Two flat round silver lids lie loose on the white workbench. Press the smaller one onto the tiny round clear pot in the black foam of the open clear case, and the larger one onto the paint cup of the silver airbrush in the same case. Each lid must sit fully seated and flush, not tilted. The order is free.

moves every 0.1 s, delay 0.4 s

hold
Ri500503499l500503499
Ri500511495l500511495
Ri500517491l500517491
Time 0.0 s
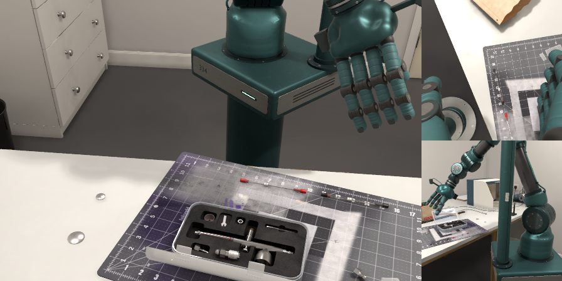C535 R568585404550582472451500413126t500424645i535574647m512574647r488574647l465574647

Ri500521487l500521487
Ri500517489l500517489
Ri500511492l500511492
Ri500507494l500507494
hold
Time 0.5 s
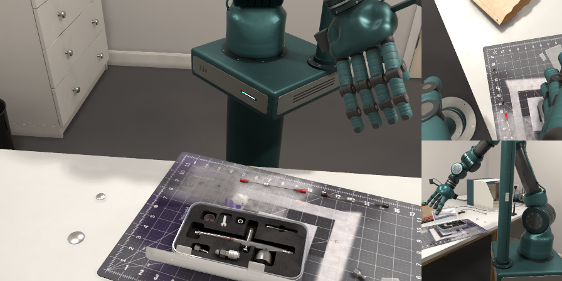C535 R568585404550582472451500413126t500424645i535586641m512574647r488574647l465586641

hold
R495501500498498502500t500504500m500496500r500496500
R488503500494495506500t500507500m500493500r500493500
R481504500491492509500t500510500m500490500r500490500
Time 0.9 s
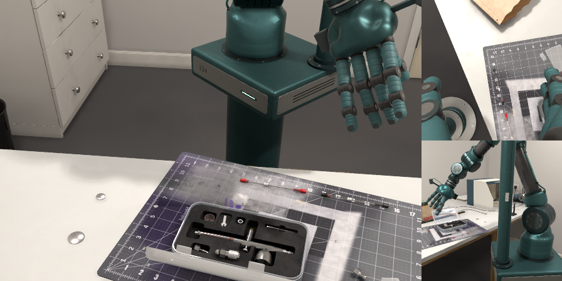C535 R568585404550582472451500413126t500424644i535600631m512574647r488574647l465600631

R476505501490491511500t500510500m500490500r500490500
R471506500490492512500t500510499m500490499r500490499
R468507500491492512500t500508499m500490499r500490499
R466508500491491513500t500507500m500489500r500489500
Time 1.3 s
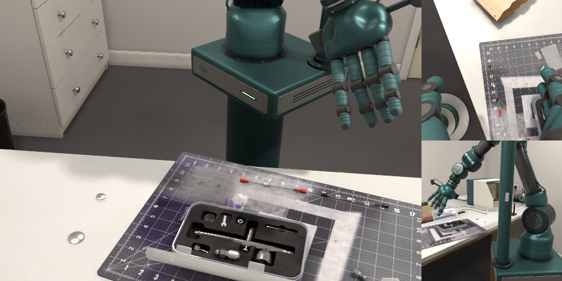C535 R565586404547583470455493411121t500429645i535602629m512568647r488568647l465602629

R465508501491491513500t500506499m500489500r500489500
R465508500492491514500t500507500m500489498r500489498
R466508500493491515500t500508500m500489493r500489493
R465509500494490516500t500509500m500489489r500489489
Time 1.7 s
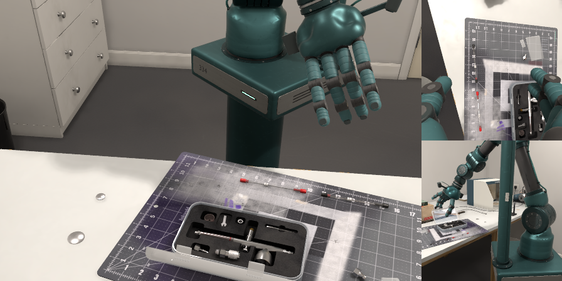C535 R553589404537585463470474408098t500439645i535602629m512555646r488555646l465602629

R465509500496489516500t500510499m500489487r500489487
R465509499498488516500t500511495m500490490r500490490
R466508499501488516500t500511492m500490495r500490495
R466509499502488517500t500510489m500490498r500490498
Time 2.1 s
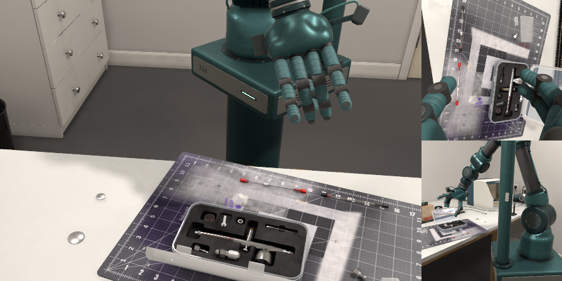C535 R538592404525587458489459409077t500445645i535602629m512540642r488540642l465602629

R466509499503488517500t500510488m500495500r500495500
R465509499504488516500t500509490m500495500r500495500
R466509500504488515500t500509494m500496500r500496500
R466509499503487513500t500508497
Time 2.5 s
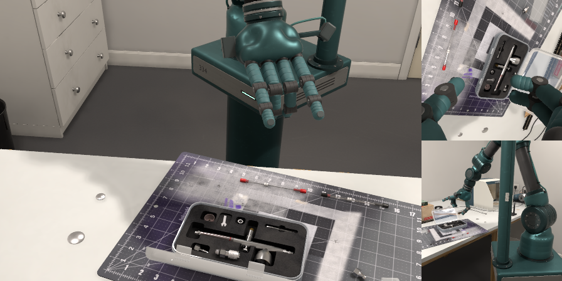C535 R523596404512591460515458410052t500458640i535602629m512527631r488527631l465602629

R466510499502487510500t500507500
R465511500501487508500t500508501
R465510500501487507500t500504499i500499501m500498499r500498499l500499501
R465510500501487507500t500507498i500497503m500495498r500495498l500497503
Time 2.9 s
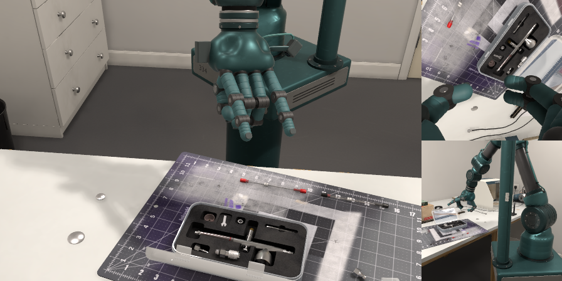C535 R508600404498594465540469414034t500469628i535602629m512521631r488521631l465602629

R466511499501488507500t500502500i500501500m500501500r500501500l500501500
R466511500501488507500t500503500i500500501m500499500r500499500l500500501
R466511500501487507500t500501501i500501499m500503501r500503501l500501499
R466511499501487507500
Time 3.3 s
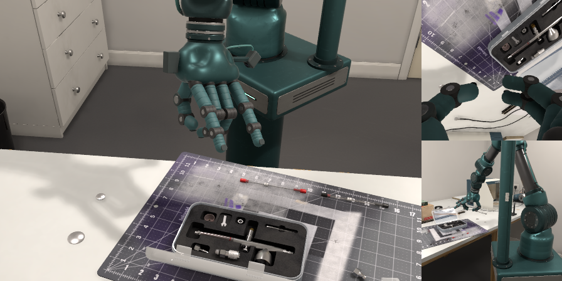C535 R493604404494594467559476423026t500475628i535602629m512519630r488519630l465602629

R465513499502487506500i500502498l500502498
R466513500503487506500
R466514500504487505500
R467515499506487504500
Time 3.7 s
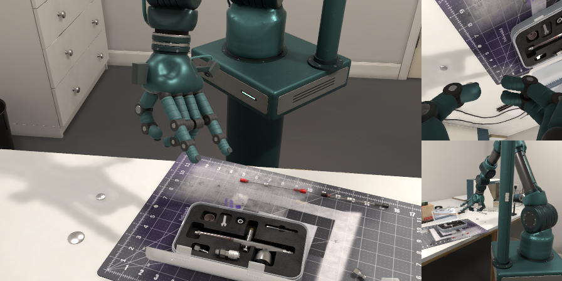C535 R479609404491594467574484435023t500478629i535601631m512519630r488519630l465601631

R467516499507487503500
R470516499507486502500
R473516499507486501500
R479516499508487501500
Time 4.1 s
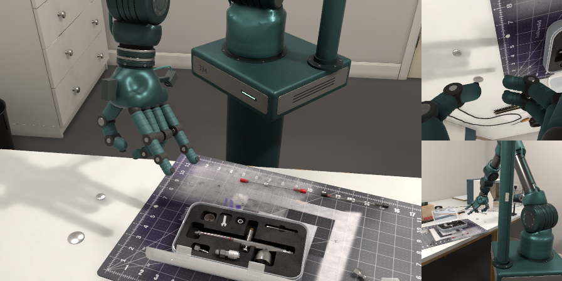C535 R464615404490595470586493450024t500478629i535601631m512520630r488520630l465601631

R484516499508487500500
R491512499505490500500
R496505500502495500500
hold
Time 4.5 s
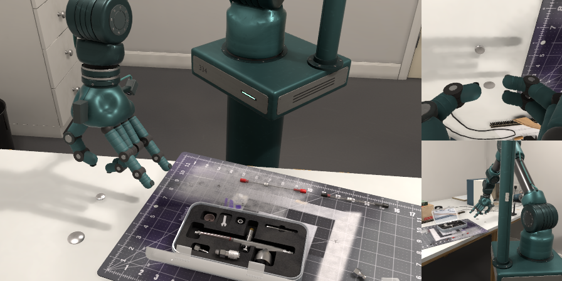C535 R452622404494597478595499468024t500478629i535601630m512520630r488520630l465601630

hold
R500502500
R500508500503500498500
R499515499505500497500
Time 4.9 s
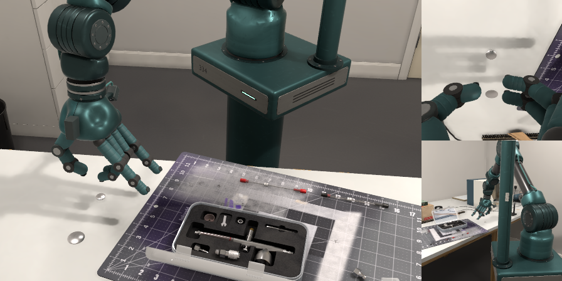C535 R449625404496599484598501480024t500478629i535601630m512520630r488520630l465601630

R499520498506500496500
R499523499507500496500
R499524499507500496500
R499523499506500497500
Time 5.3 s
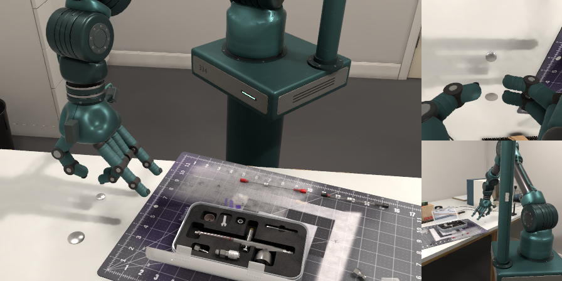C535 R449628404498599486598499480024t500478629i535601630m512520630r488520630l465601630

R500520499504500498500
R500517499503500498500
R501513499501500499500t500499501
R502514500
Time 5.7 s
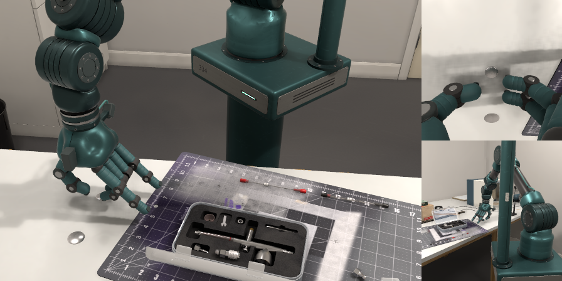C535 R448637404503600496598496480024t500478629i535601630m512520630r488520630l465601630

R502514500
Rt500499503i500501499m500500501r500500501l500501499
Rt500502501i500499501m500497500r500497500l500499501
Rt500505500i500495504m500495499r500495499l500496504
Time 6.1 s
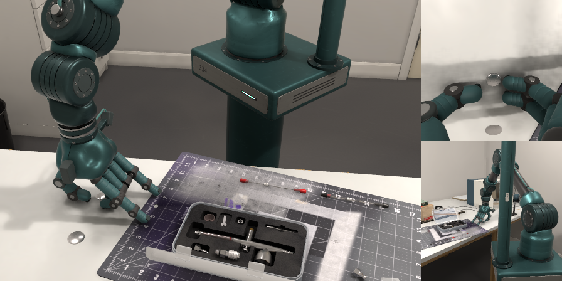C535 R448641403504600499598495479023t500479625i535601630m512520629r488520629l465601630

Rt500506500i500493506m500494499r500494499l500493506
Rl500492506
R502507501t500503502m500498501r500498501
R502501502t500501503i500492507m500500502r500500502
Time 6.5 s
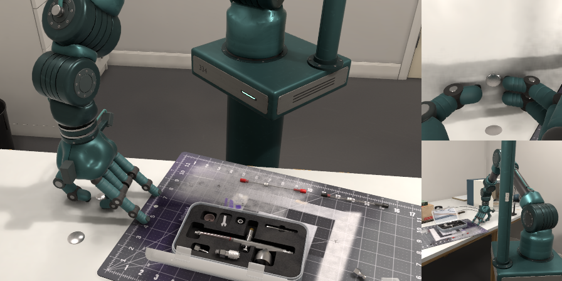C535 R448641403504600499598495479021t500480624i535601631m512519628r488519628l465601631

R501498503t500499503i500491507m500502502r500502502
R501496504t500497503m500503502r500503502l500494505
R501497505t500494503i500506495m500505502r500505502l500505496
R501499505t500495502i500509492l500509492
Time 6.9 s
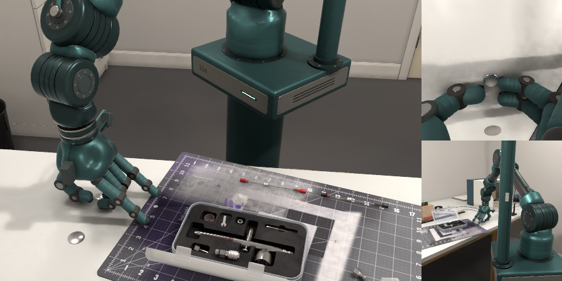C535 R448641403506600499598494479013t500483624i535599632m512514628r488514628l465599633

Rl500506495
R500500501i500504496l500504496
Ri500503497l500504497
hold
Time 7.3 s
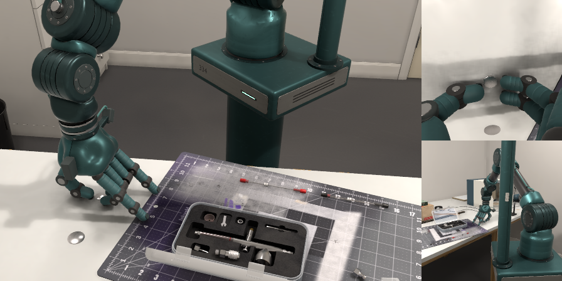C535 R449640405506600499598494479019t500481627i535597634m512518630r488518630l465597634

R499501500l500502498
R499502501
R499503501
R500504501t500499501
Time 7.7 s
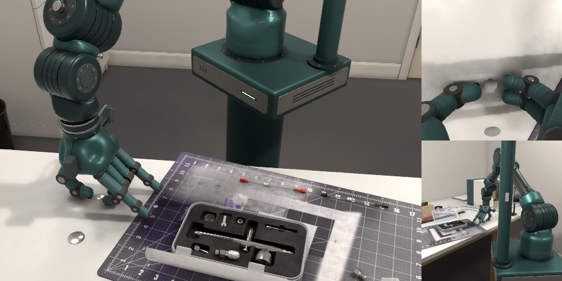C535 R449640405505600499598495479023t500478628i535600631m512520631r488520631l465601630

hold
Rt500498502
hold
Rt500498503
Rt500500502i500502498m500498500r500498500
R501502502t500503502m500495500r500495500
R501501503
Rt500503501i500503497m500495500r500495500
Rt500503501m500495500r500495500
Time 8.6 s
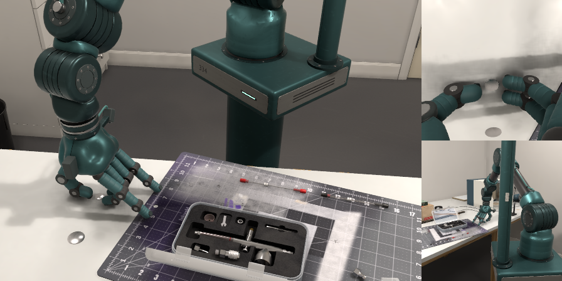C535 R449640406505600499598495479023t500479627i535600631m512520631r488520631l465603629

Rt500503501m500495500r500495500
Rt500503500m500495500r500495500
Rt500504500m500495500r500495500
Rt500504500m500495500r500495500
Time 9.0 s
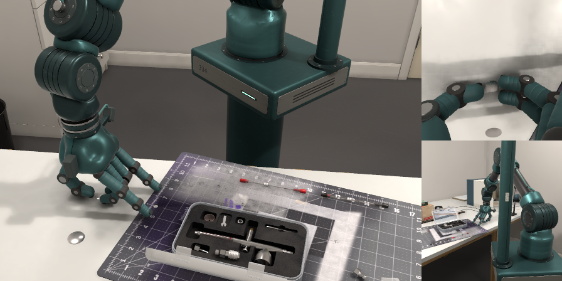C535 R449640406505600499598495479015t500482628i535599632m512514631r488514631l465603629

Rt500499500m500499499r500499499
Rt500502499i500502498m500498498r500498498l500498502
Rt500504498i500499501m500497497r500496497l500494505
Rt500504498i500495504
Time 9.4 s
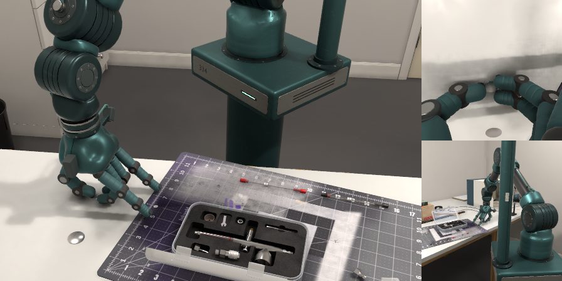C535 R449640406505600499598495479008t500484628i535599632m512510631r488510631l465603629

R501500500t500505498i500494505m500496498r500495498l500494505
R501494500499499500500i500494505l500494505
R502488500497497502500i500494504l500494505
R504482499494493505500l500493505
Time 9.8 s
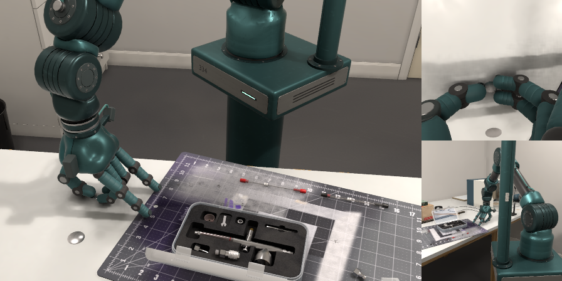C535 R449640406505600499598495479008t500484628i535597634m512509631r488510631l465599632

R508480497491489507500i500497502
R514477495489487508500i500495503
R520477493488487508500l500498501
R527479491488487509500l500498501
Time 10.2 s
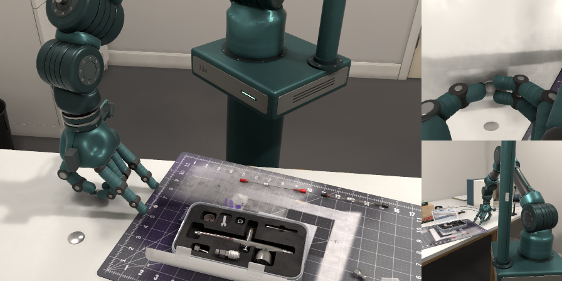C535 R449637406503600496598496482007t500484629i535590639m512509631r488509631l465593637

R532483488489486508500i500497501l500497502
R539487484492485506500i500497501l500496502
R543490482497484504500i500497501
R544494481503484502500i500496502l500499501
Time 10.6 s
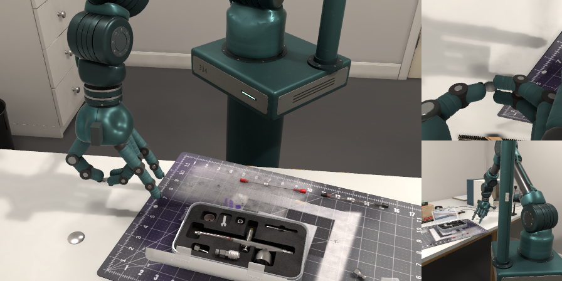C535 R455627403493598480600507500007t500484629i535586642m512509631r488509631l465588641

R543496480507484500500i500495502l500498501
R541500481510484499500
R538503482512485498500l500501499
R533507484513486498500l500500499
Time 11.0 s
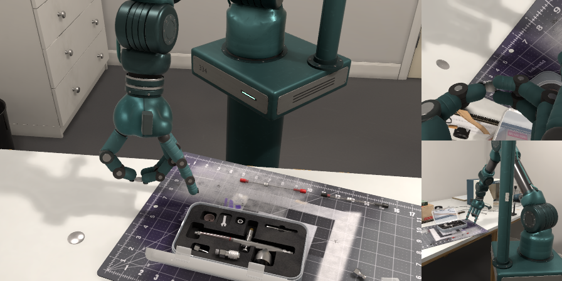C535 R472622397491595470596516521007t500484629i535582643m512509631r488509631l465584643

R528509486513486498500l500499500
R522510489513488498500l500497501
R516510492512491498500l500495502
R508506496507495498500
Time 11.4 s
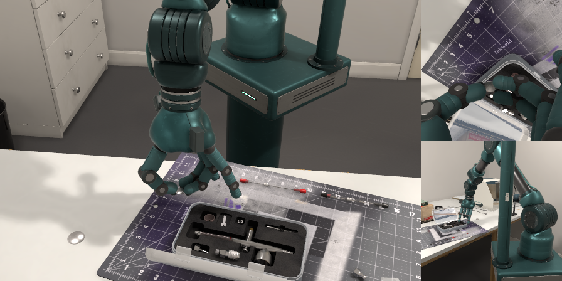C535 R489622389498599484589509544007t500484629i535577645m512509631r488509631l465583643

hold
R500500500
hold
hold
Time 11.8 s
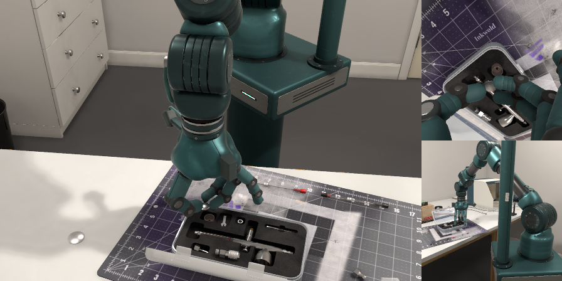C535 R497626385502600501581498558007t500484629i535577645m512509631r488509631l465579644

R501505502
R503510505
R503512505
R502512504
R501510502
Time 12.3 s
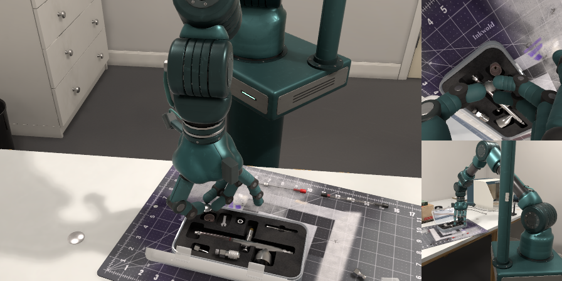C535 R498627385503600502581497559007t500484629i535577645m512509631r488509631l465578645

R500507501
hold
R500501500
hold
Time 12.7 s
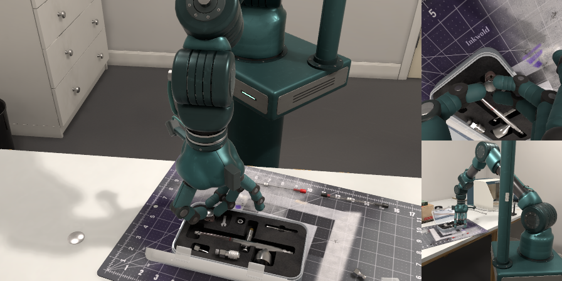C535 R499632387503600502581497559007t500484629i535577645m512509631r488509631l465578645

hold
Rt500503499m500498500r500498499
Rt500499500m500499500r500499500
Rm500501500r500501500
hold
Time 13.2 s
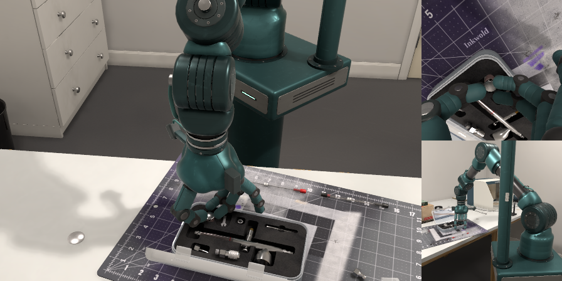C535 R499633387503600502581497559007t500484629i535577645m512509631r488509631l465578645

Rt500498500m500502500r500502500
Rt500496500i500511494m500506500r500507500l500511494
Rt500497500i500517491m500506500l500517491
Rt500499500
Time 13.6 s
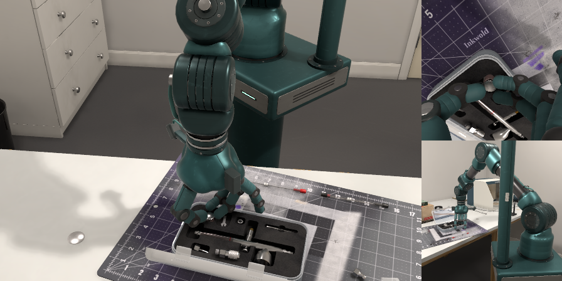C535 R499633387503600502581497559008t500483629i535577645m512509631r488509631l465578645

Rt500501500i500512492l500513491
Ri500510492l500509493
Rl500507494
hold
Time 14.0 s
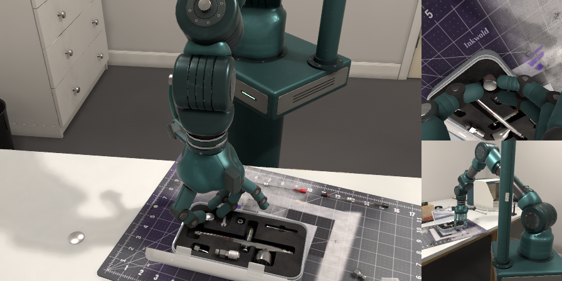C535 R499633387503600502581497559016t500480629i535590639m512515631r488515631l465590639

R500499500
R500497500l500503497
R500496500
Ri500501499
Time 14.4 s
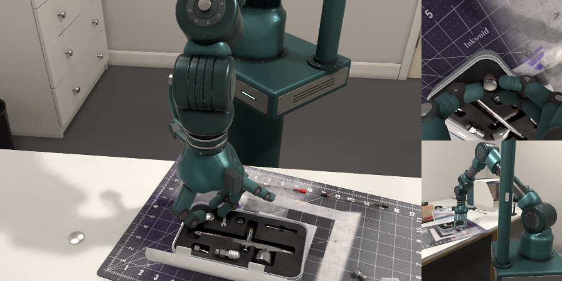C535 R499633387503600502581497559016t500481629i535601631m512516631r488516631l465601631

hold
hold
R503498503503500497500
R507496505505500493500
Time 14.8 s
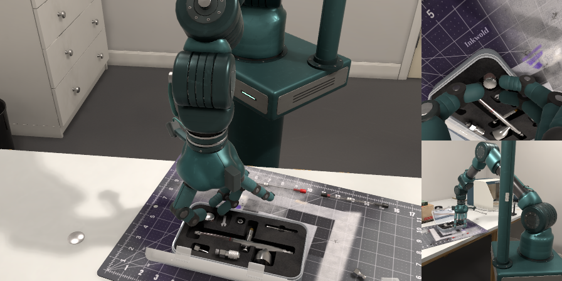C535 R499632387503600502581497559016t500482629i535601630m512516631r488516631l465599632

R508497506507500491500
R507500505507500491500
R504503503
R501504501
R500505500
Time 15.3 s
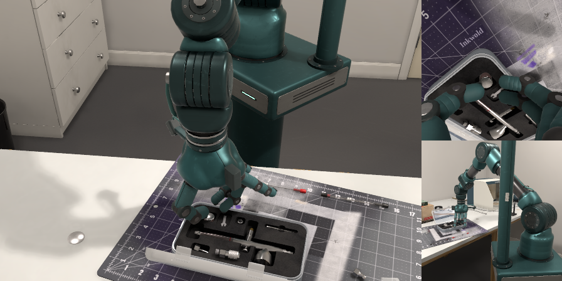C535 R500631388507600505581491559016t500482629i535602629m512516631r488516631l465599632

R500506500
R500506500
R500506500
R501507501t500499501
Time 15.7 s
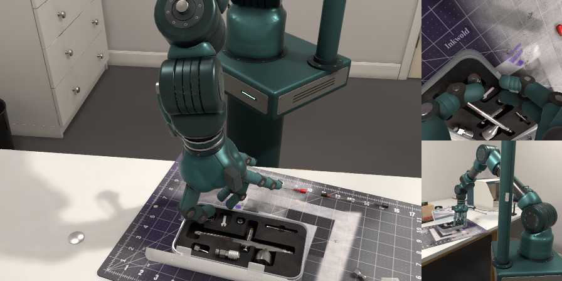C535 R502631389515598511580481558016t500482629i535602629m512516631r488516631l465599632

R501508501
R501509501t500497503
hold
R502510502t500496504
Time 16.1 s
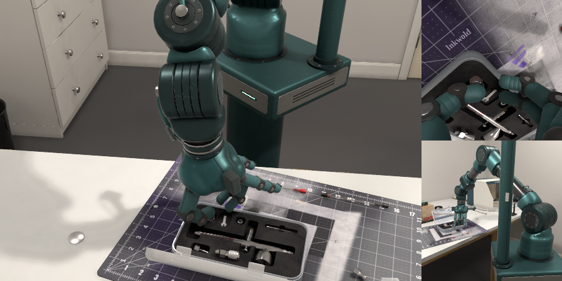C535 R502633389515598511580482558015t500483627i535602629m512516631r488516631l465599632

R502512502
Rt500495505
R502513502t500494505
Rt500494506
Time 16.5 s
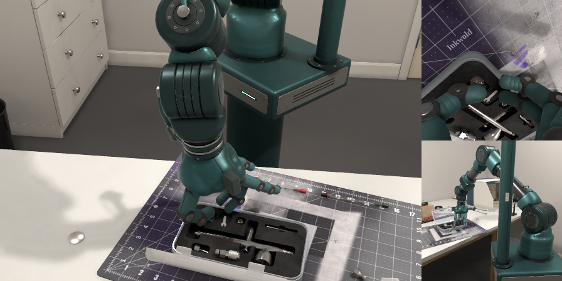C535 R502633389514599510580483558014t500484626i535602629m512516631r488516631l465599632

Rt500493506
Rt500493507
Rt500492507
hold
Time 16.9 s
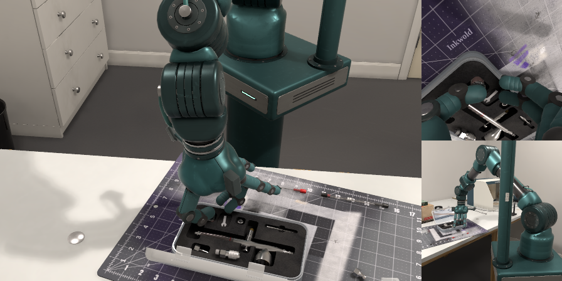C535 R502633389513599509580484558014t500484626i535602629m512516630r488516631l465599632

Rt500491507
Rt500490507
R502507502t500485507m500505501r500504499
R503500503t500480506m500510501r500508499
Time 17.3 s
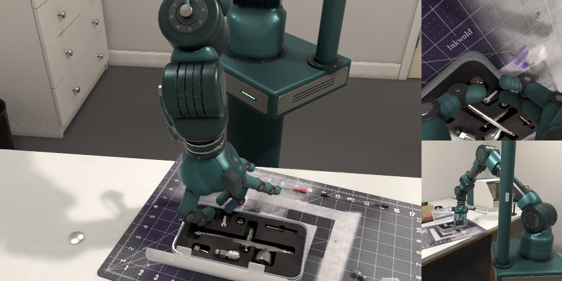C535 R502633389513599509580484558014t500484627i535602629m512516630r488516631l465600632

R504494503t500476507m500510501r500509500
R503489503t500478505m500506500
R498483504499500499500t500483503r500503500
R492479506496501500500t500498498
R485481509492505501500t500508496
R479486511488510502500t500511496
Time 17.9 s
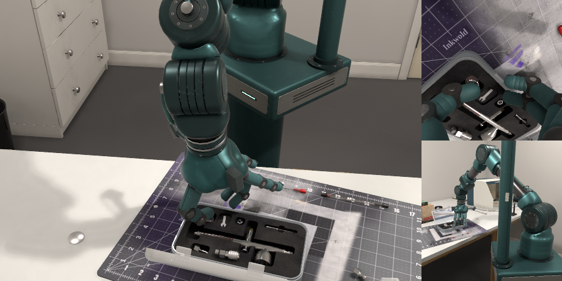C535 R503632390514598510580483558031t500473631i535602629m512524631r488522630l465600632

R473489508486513503500
R469491504486513504500
R467492499486513504500t500503499
R466493496486513504500
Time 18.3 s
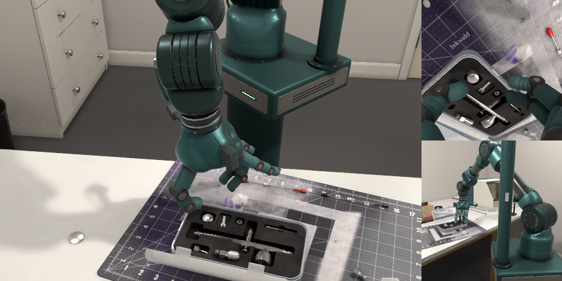C535 R500624392514599504581486556044t500463631i535602629m512526631r488525631l465600632

R462493493489515503500
R457493490493517501500
R454494488495518500500
R452497486496519500500
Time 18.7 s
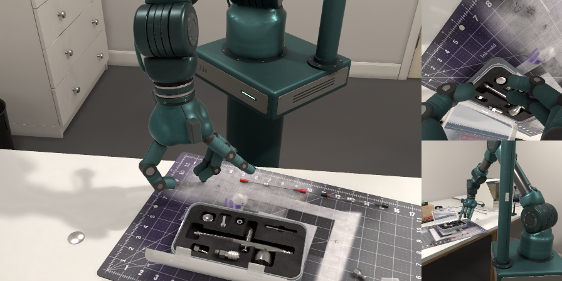C535 R488620394508598482591501541036t500471629i535602629m512526631r488525631l465600632

R452503486497519500500
R453511487497519499500
R461517490501518498500
R470521492506517496500
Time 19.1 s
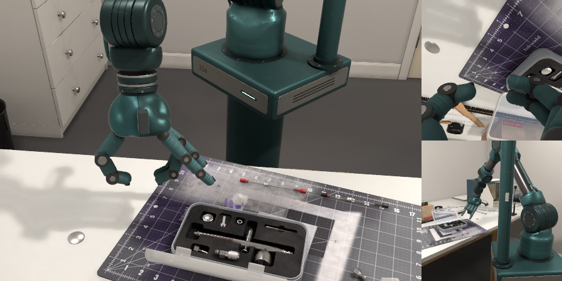C535 R470617390499595469598506518036t500472629i535602629m512526631r488525631l465600632

R480521494509516494500
R486520497510514494500
R493512498507509496500
R498505499
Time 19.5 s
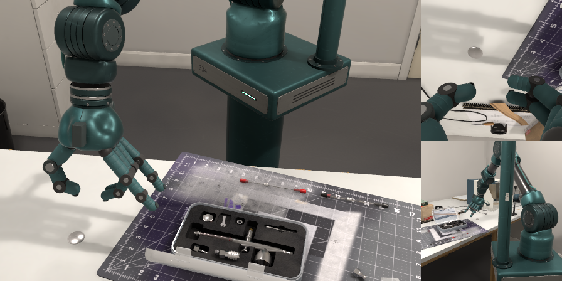C535 R451621385493595469599505491035t500472629i535602629m512526631r488525631l465600632

R500500500500501500500
hold
R500500500500500500500
R500506499503500498500
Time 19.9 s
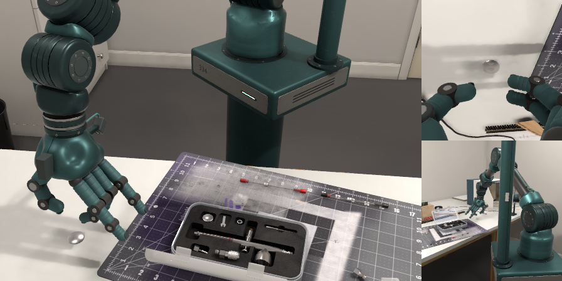C535 R444629383496598482596499472035t500472629i535602629m512526631r488525631l465600632

R500512499507500496500
R500518499509500495500
R500518498508500495500
R499518499507500496500
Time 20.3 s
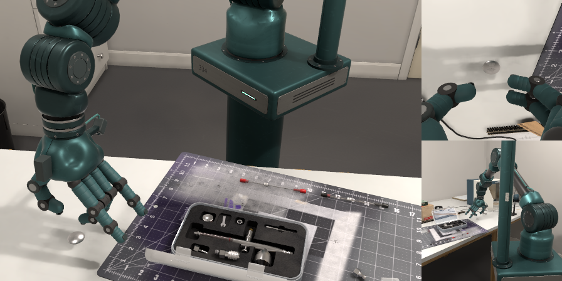C535 R444629383496598482596499471035t500472629i535602629m512526631r488525631l465600632

R499514499506500497500
R500511499504500498500
R500507499
R500504500
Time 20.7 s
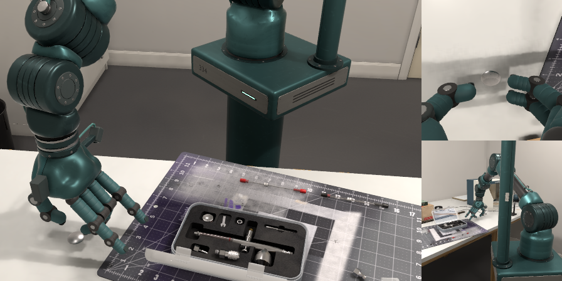C535 R444635383502600493596496471035t500472629i535602629m512526631r488525631l465600632

hold
hold
R501502501m500498500r500499500l500503497
Rt500503501m500495500r500495500
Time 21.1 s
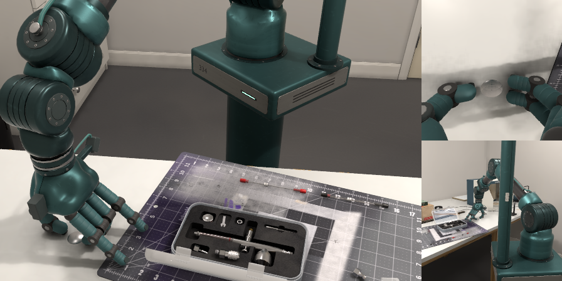C535 R444640383505600499595495470035t500472628i535602629m512526631r488525631l465600632

Rt500507501m500495500
R501502501t500510501m500495500r500495500
Rm500494500r500495500
Rt500502500r500495500
Rt500501500
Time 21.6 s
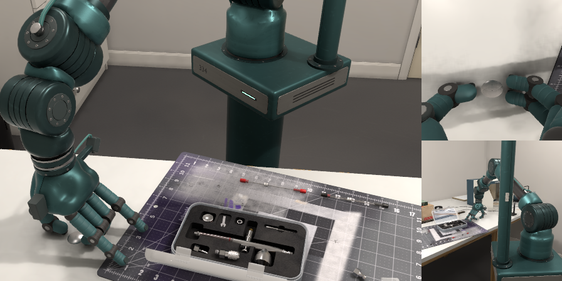C535 R444640383505600499595495470032t500473628i535602629m512523631r488523631l465599632

Rt500497499m500499499r500499499l500503497
Rt500500499i500496503m500499498r500498498l500501499
Rt500501499i500494505m500498498r500497498l500497502
Ri500494505l500495504
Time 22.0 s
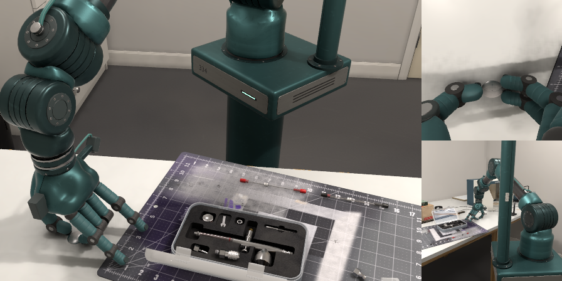C535 R444640383505600499595495470020t500480628i535602629m512517631r488519631l465599632

Rt500503500i500494505m500497500r500496499l500494504
Ri500494505r500495499l500494504
Ri500493505
R500501501t500504499i500493504m500498500r500494498l500496503
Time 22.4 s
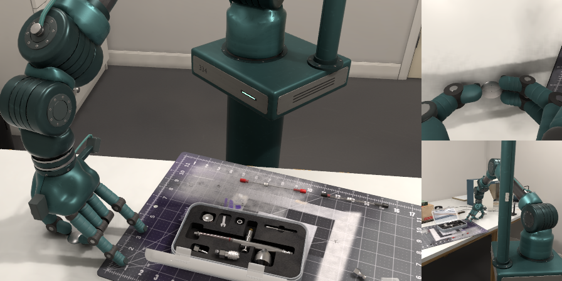C535 R444640383505600499595495471020t500479627i535598632m512515629r488518630l465596635

R499496501i500493504l500496503
R500488502500500502500t500505499i500493504m500498500
R504478504496500504500i500493504r500493498
R510470507492500505500i500493504
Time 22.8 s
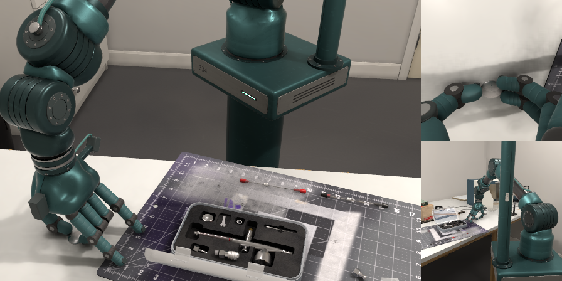C535 R445640383506600498595494471018t500479628i535593637m512513629r488518631l465593637

R521467514489500506500i500493503r500493497
R532470521487500506500t500503498i500495503
R540480526486500506500t500502499i500501500m500501501r500494498l500503498
R545490529487500505500i500505498l500505496
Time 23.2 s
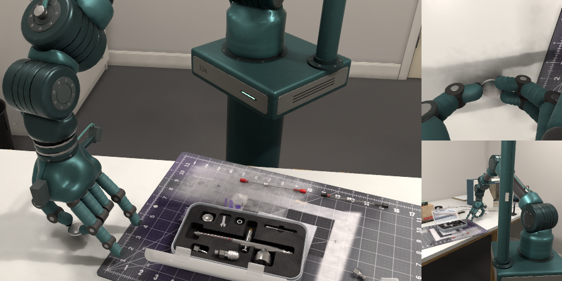C535 R446633384503600494596496471016t500480629i535585641m512511629r488518632l465588641

R549497526492500502500i500508496r500495498l500507495
R550498522t500501499i500509495m500501500l500507495
R551499516503499497500i500509494l500507494
R553499510507499494500i500508495m500501500r500496498l500506495
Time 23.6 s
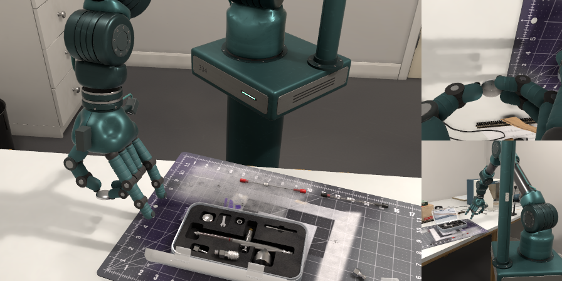C535 R459623393494597475596499471017t500480629i535582643m512511630r488518632l465589640

R554499504511499493500i500506495l500505496
R554499499515499492500i500505496
R554499495517500492500i500504496l500505496
R553500492517500493500l500503497
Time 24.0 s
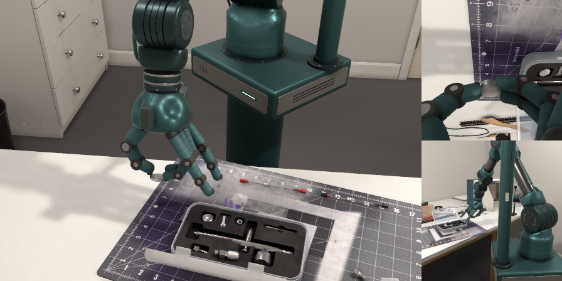C535 R480622401495596473596497472017t500479629i535591638m512512630r488517632l465594636

R554501490517499494500
R552504489517499494500
R550506488517500495500
R548509488517500495500
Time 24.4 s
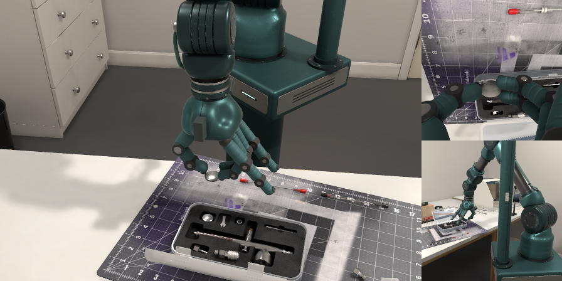C535 R504622400506600494595493471018t500479629i535594636m512513630r488517632l465599632

R540510489517500496500
R529510491516500497500
R516507494511500498500
hold
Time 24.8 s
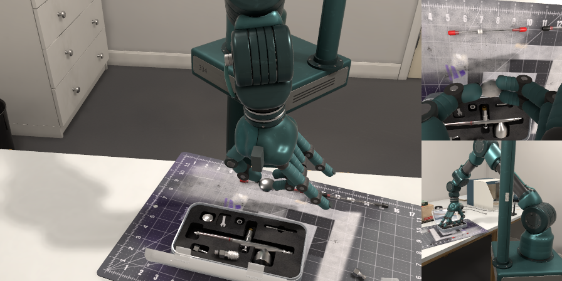C535 R526623396513598518595493470018t500479629i535595635m512513630r488517632l465596635

hold
hold
R499505496502500499500
R499510492505500498500
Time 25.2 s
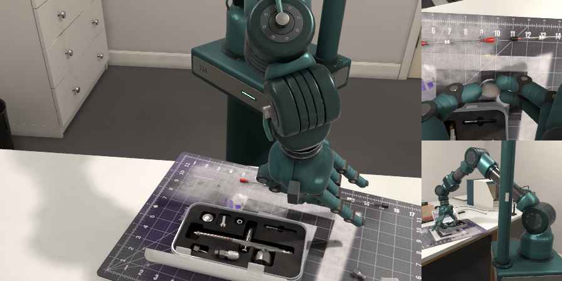C535 R536627393516592536595496469018t500479629i535595635m512513630r488517632l465596635

R499513490506500498500
R498511490506500498500
R497507491504500499500
R497504493502500499500
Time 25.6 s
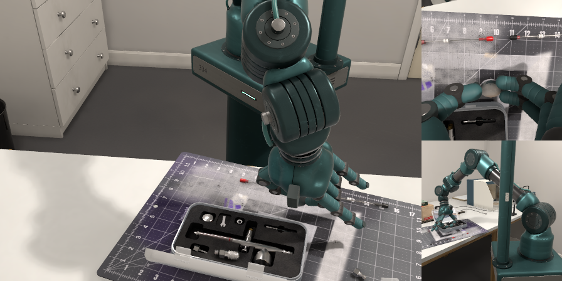C535 R536628392517591538595495469018t500479629i535595635m512513630r488517632l465596635

R499500495
R499499497501500500500
R499497498
R499497498
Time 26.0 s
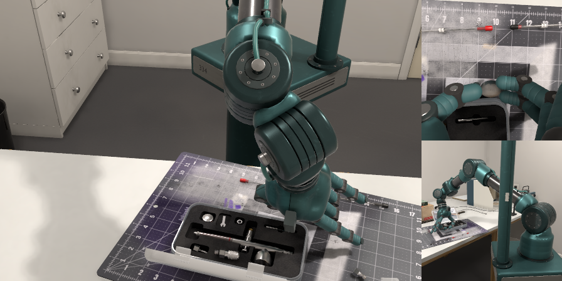C535 R535631388519588544595495469018t500479629i535595635m512513630r488517632l465596635

R499497498
R499498498
R499498498499500500500
R500498497497500500500i500504496l500504497
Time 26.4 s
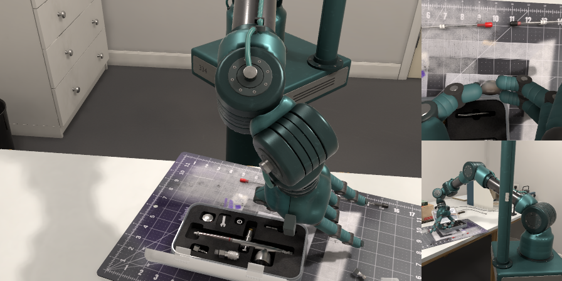C535 R535631387519587545595496469018t500479629i535595635m512513630r488517632l465596635

R501498497494500501500
R500499498491500503500
R500500499487500504500
R500500500484500505500
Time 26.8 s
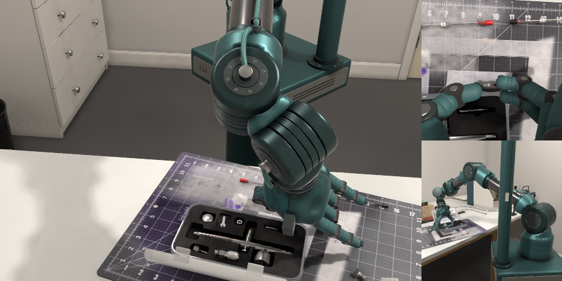C535 R534630386519588544595495469018t500479629i535595635m512513630r488517632l465596635

R499500501487500505500
R499498501493500503500
R499495500497500501500
R499489498
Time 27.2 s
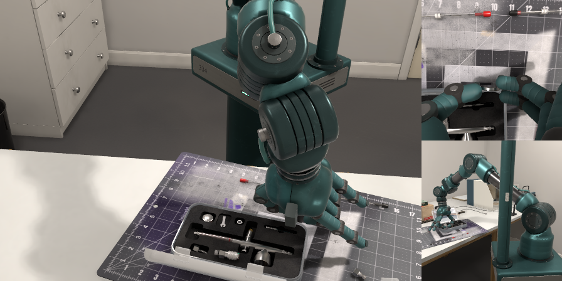C535 R534630385516594531595494469018t500479629i535595636m512513630r488517632l465599632

R494486493
R488485486
R481491478
R478498471
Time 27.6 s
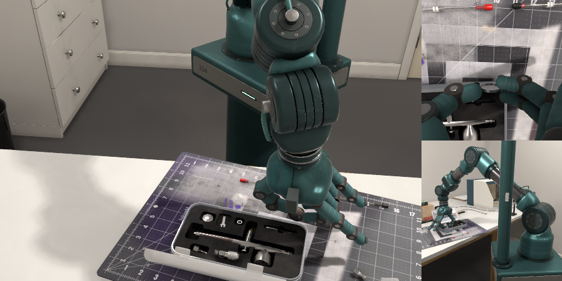C535 R534628385512597522595495470018t500479629i535595636m512513630r488517632l465599632

R476503469
R479505471
R483506475
R487506480
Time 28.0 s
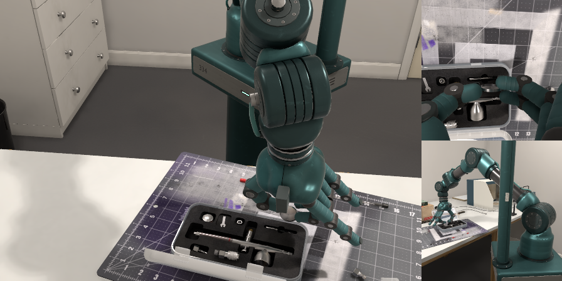C535 R528624378512597522595495470018t500479629i535595636m512513630r488517632l465600632

R493503488
hold
hold
hold
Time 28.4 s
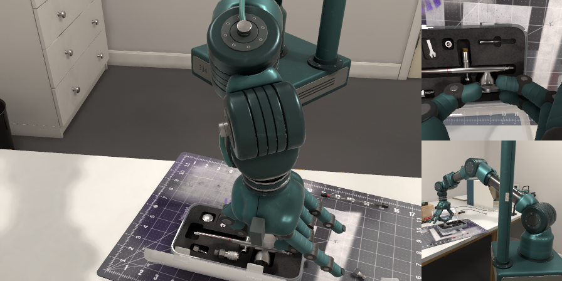C535 R520626366512597522595495470018t500479629i535595636m512513630r488517632l465600632

R499501498501498502500
R498503497502496502500
R499504497502496502500
R499504499
R501505500
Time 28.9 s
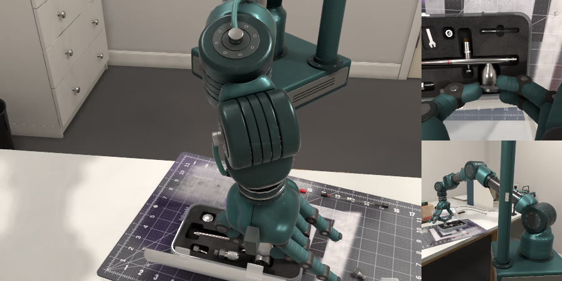C535 R519626364512597522595495470018t500479629i535595636m512513630r488517632l465600632

R500506501
R500506500
R500505499499500500500
R500504499498500500500
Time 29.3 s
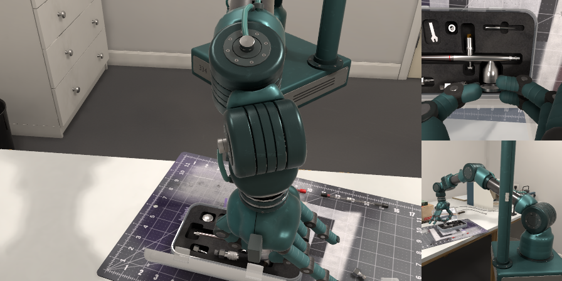C535 R518627363509597524597498474018t500479629i535595636m512513630r488517632l465600632

R500503500497500501500
hold
R500500500499500500500
hold
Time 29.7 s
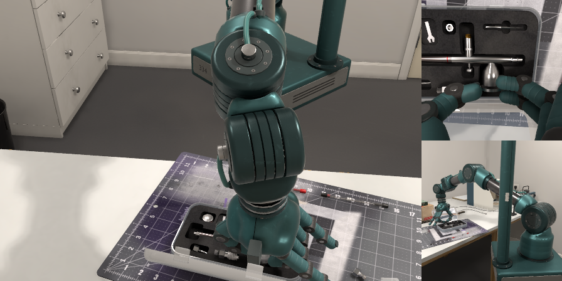C535 R518630364509597524596498474018t500479629i535595636m512513630r488517632l465600632

hold
Ri500504497r500497499
Rt500501500i500501499r500499500
Rt500499500i500500501r500501500
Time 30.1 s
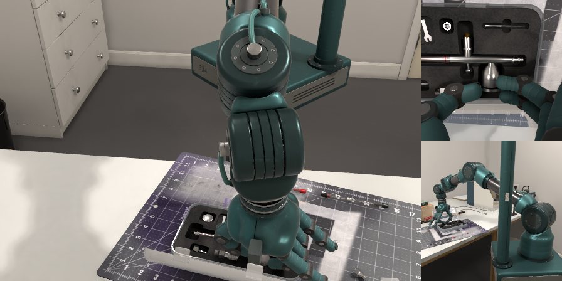C535 R518631363508597521597498474018t500479629i535595636m512513630r488517632l465600632

Ri500499501m500501500
Rt500498500i500499501m500502500r500502500
Rt500497500i500502498m500507500r500503499l500501499
Rt500499500i500505496l500502498
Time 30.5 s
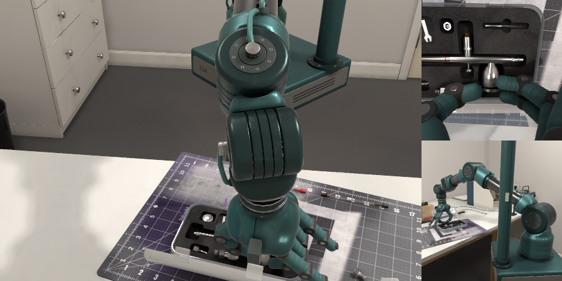C535 R518631363508597521596497474018t500479629i535596635m512513630r488517632l465600632

hold
Rt500501500i500506494l500503497
R500499500l500504496
R500498500i500503497
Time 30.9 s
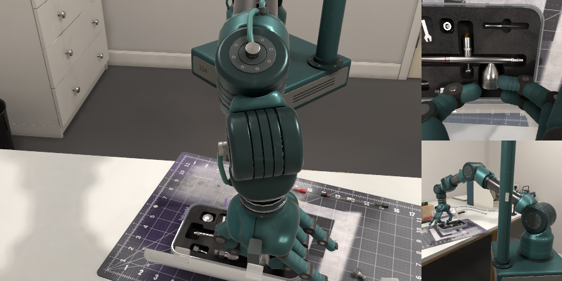C535 R518631363508597521596497474021t500478629i535595635m512515630r488519632l465600632

R500495500r500499500
R500494500
R500495500
hold
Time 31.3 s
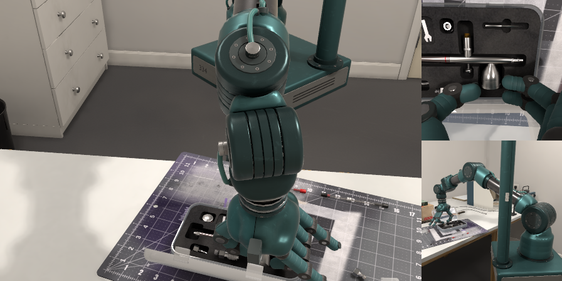C535 R518631363508597521596497474024t500478628i535599633m512520630r488520631l465599632

hold
hold
R502500501494501499500t500497500m500503501r500504500
R505499503487502499500
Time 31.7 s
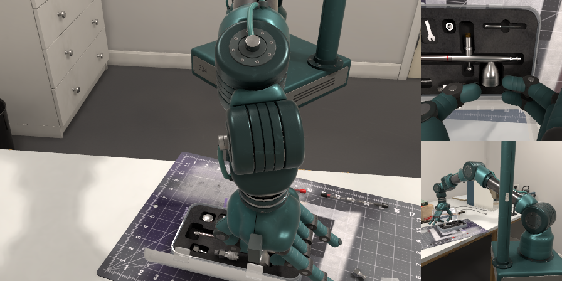C535 R518629363508597521596497474023t500478629i535599633m512520630r488520631l465599632

R506497505484502499500
R507498506483501499500m500502500
R508499505483501498500
R509500505484501498500
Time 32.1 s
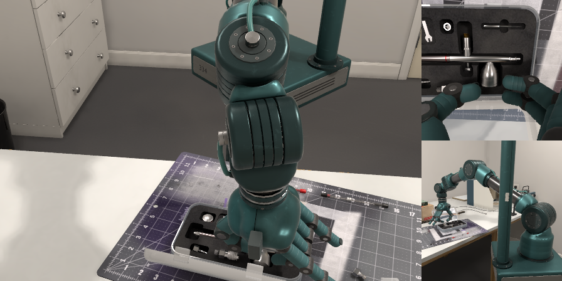C535 R518629364509598516596495473026t500477629i535599633m512521631r488521631l465599632

R508502505484501498500
R508503505484500499500
R506504503487500499500
R505505502492500499500
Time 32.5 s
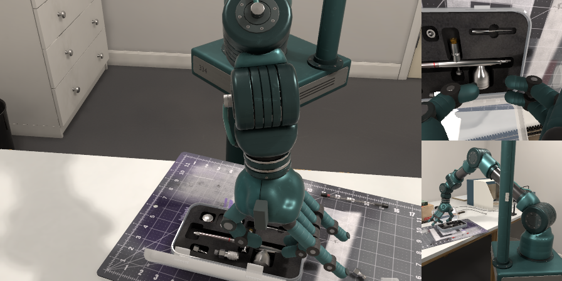C535 R522628365511599492595487473029t500475628i535599633m512523631r488523631l465599632

R503507500496500500500
R501507499
R500507498
R499506498
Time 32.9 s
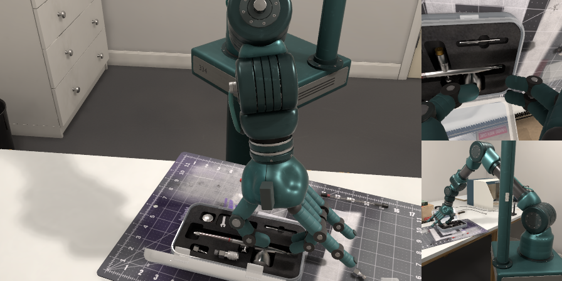C535 R525629366512595472595480476030t500475628i535599633m512523631r488523631l465599632

R499508497
R499510496t500497502
R499511496
R499513495t500495505
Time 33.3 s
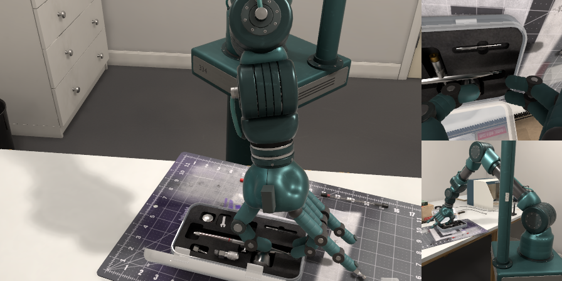C535 R525632366512595470595480477029t500476627i535599633m512523631r488523631l465599632

R499515495t500494506
R500517494t500493507
R500519494t500491508
R500520494t500490509
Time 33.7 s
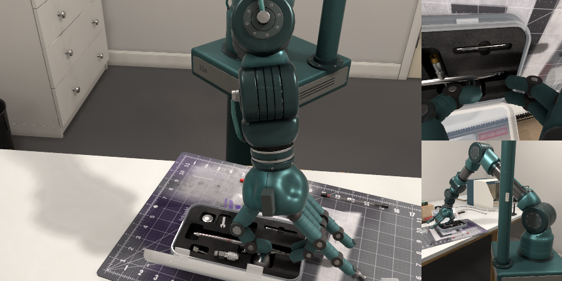C535 R525633365511595470595482476027t500479624i535599633m512523631r488523631l465599632

R500520494t500489510
Rt500488510
Rt500487511
Rt500485512
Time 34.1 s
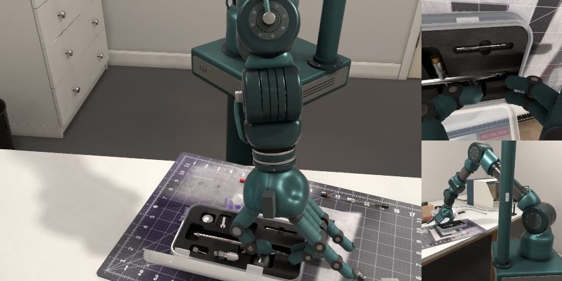C535 R524633365508595470595484475026t500479623i535599633m512523630r488523631l465599632

R500519495t500484513
R501514496
R503507497
R504501498
R505495499
R503490499t500488508
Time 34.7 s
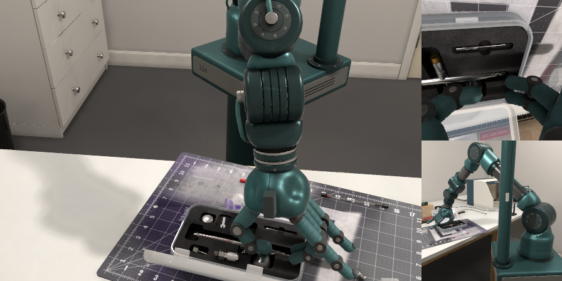C535 R524633365508595470595484475026t500479624i535599633m512523630r488523631l465599632

R501486499
R498485501504500499500t500495502
R495485504508500501500t500506495
R490486507512501502500t500509493
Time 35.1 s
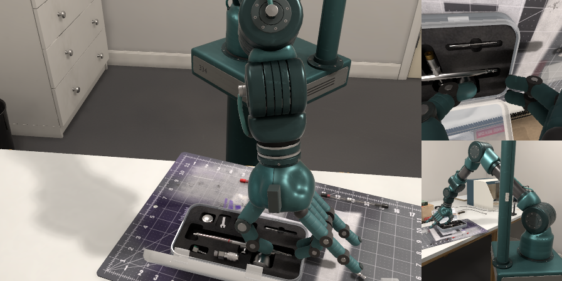C535 R527630365510595470595482476035t500471633i535599633m512523631r488523631l465599632

R487487510514501503500t500509493
R487491510515501504500
R489494508515501504500
R493497504510500503500
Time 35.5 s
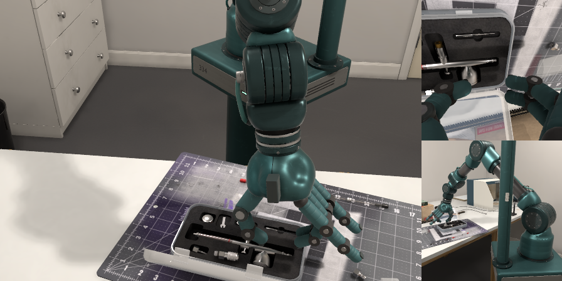C535 R525624366510597477595484475038t500467634i535599633m512523631r488523631l465599632

hold
hold
hold
R501495503498500500500t500496500m500505500r500504500
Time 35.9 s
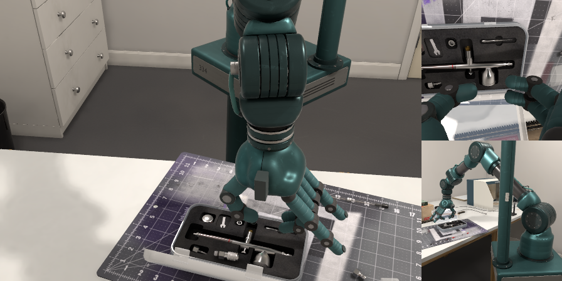C535 R520620370505600497595494471032t500474629i535599633m512523631r488523631l465599632

R501489506497500500500t500493500m500508500r500508500
R500484508494500501500t500489504m500511504r500511504
R500483510492500502500t500488508m500510507r500511507
R501481513491500502500t500487512m500508510r500508510
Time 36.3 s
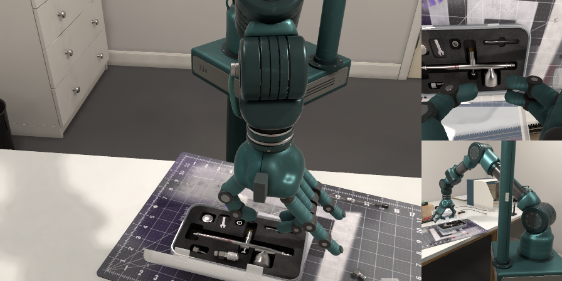C535 R520620371505600498596495471031t500474629i535599633m512523631r488523631l465599632

R501481515492501502500t500487513m500511512r500511512
R501482516492501501500t500487509m500510508r500510508
R501484516492500501500t500487505m500512505r500512505
R500486515492500502500t500488502i500504496m500512502r500512502
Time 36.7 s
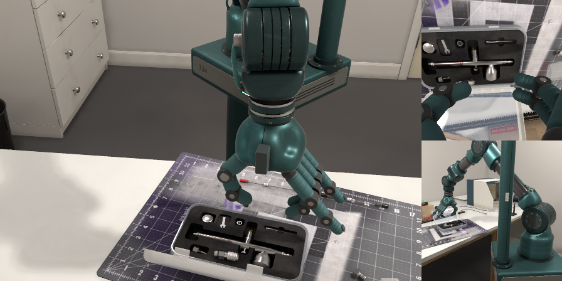C535 R520614374503599489596494472053t500464633i535599633m512535636r488536636l465599632

R501489513492500502500t500488500m500512501r500512501
R501492511492500502500t500489499m500512500r500512500
R501494509492500501500t500489499m500511499r500511499
R500496505495501501500t500488499m500512499r500511499
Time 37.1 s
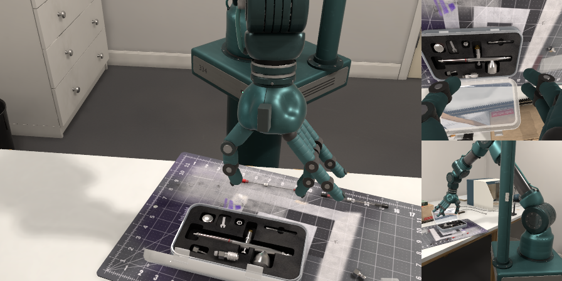C535 R520607380501597477596493472083t500448645i535599633m512549646r488549647l465599632

Rt500490501m500512500r500511500
R500500500500500500500t500490500i500504496r500509500
Rt500494500
Rt500496499
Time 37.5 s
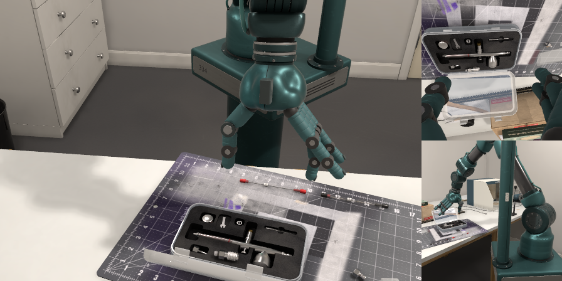C535 R520603385499594466596492473109t500436645i535599633m512563647r488564647l465599632

hold
Rt500498500i500504496
hold
hold
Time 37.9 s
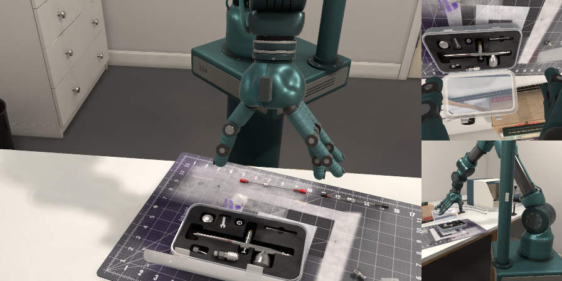C535 R520603385498594466596492472126t500426645i535598633m512574647r488574647l465599632

hold
Ri500504496
hold
hold
Ri500506494
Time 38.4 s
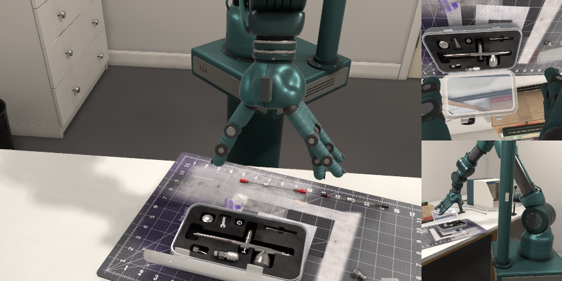C535 R520603385498594466596492472126t500423644i535598633m512574647r488574647l465599632

hold
hold
Ri500504496
hold
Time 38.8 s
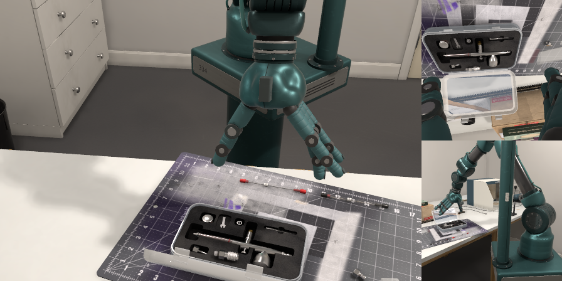C535 R520603385498594466596492472126t500423645i535598633m512574647r488574647l465599632

hold
hold
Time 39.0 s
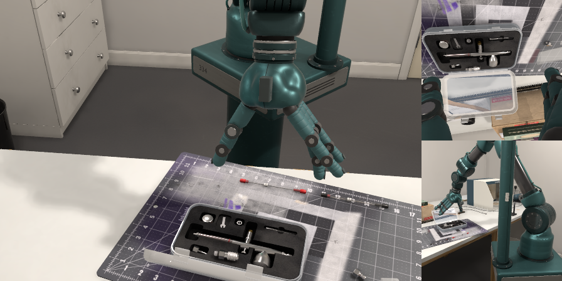C535 R520603385498594466596492472126t500423645i535599633m512574647r488574647l465599632

hold
Ri500504496
hold
hold
hold
Ri500504496
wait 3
Ri500504496
Ri500506494
hold
hold
Ri500504496
done
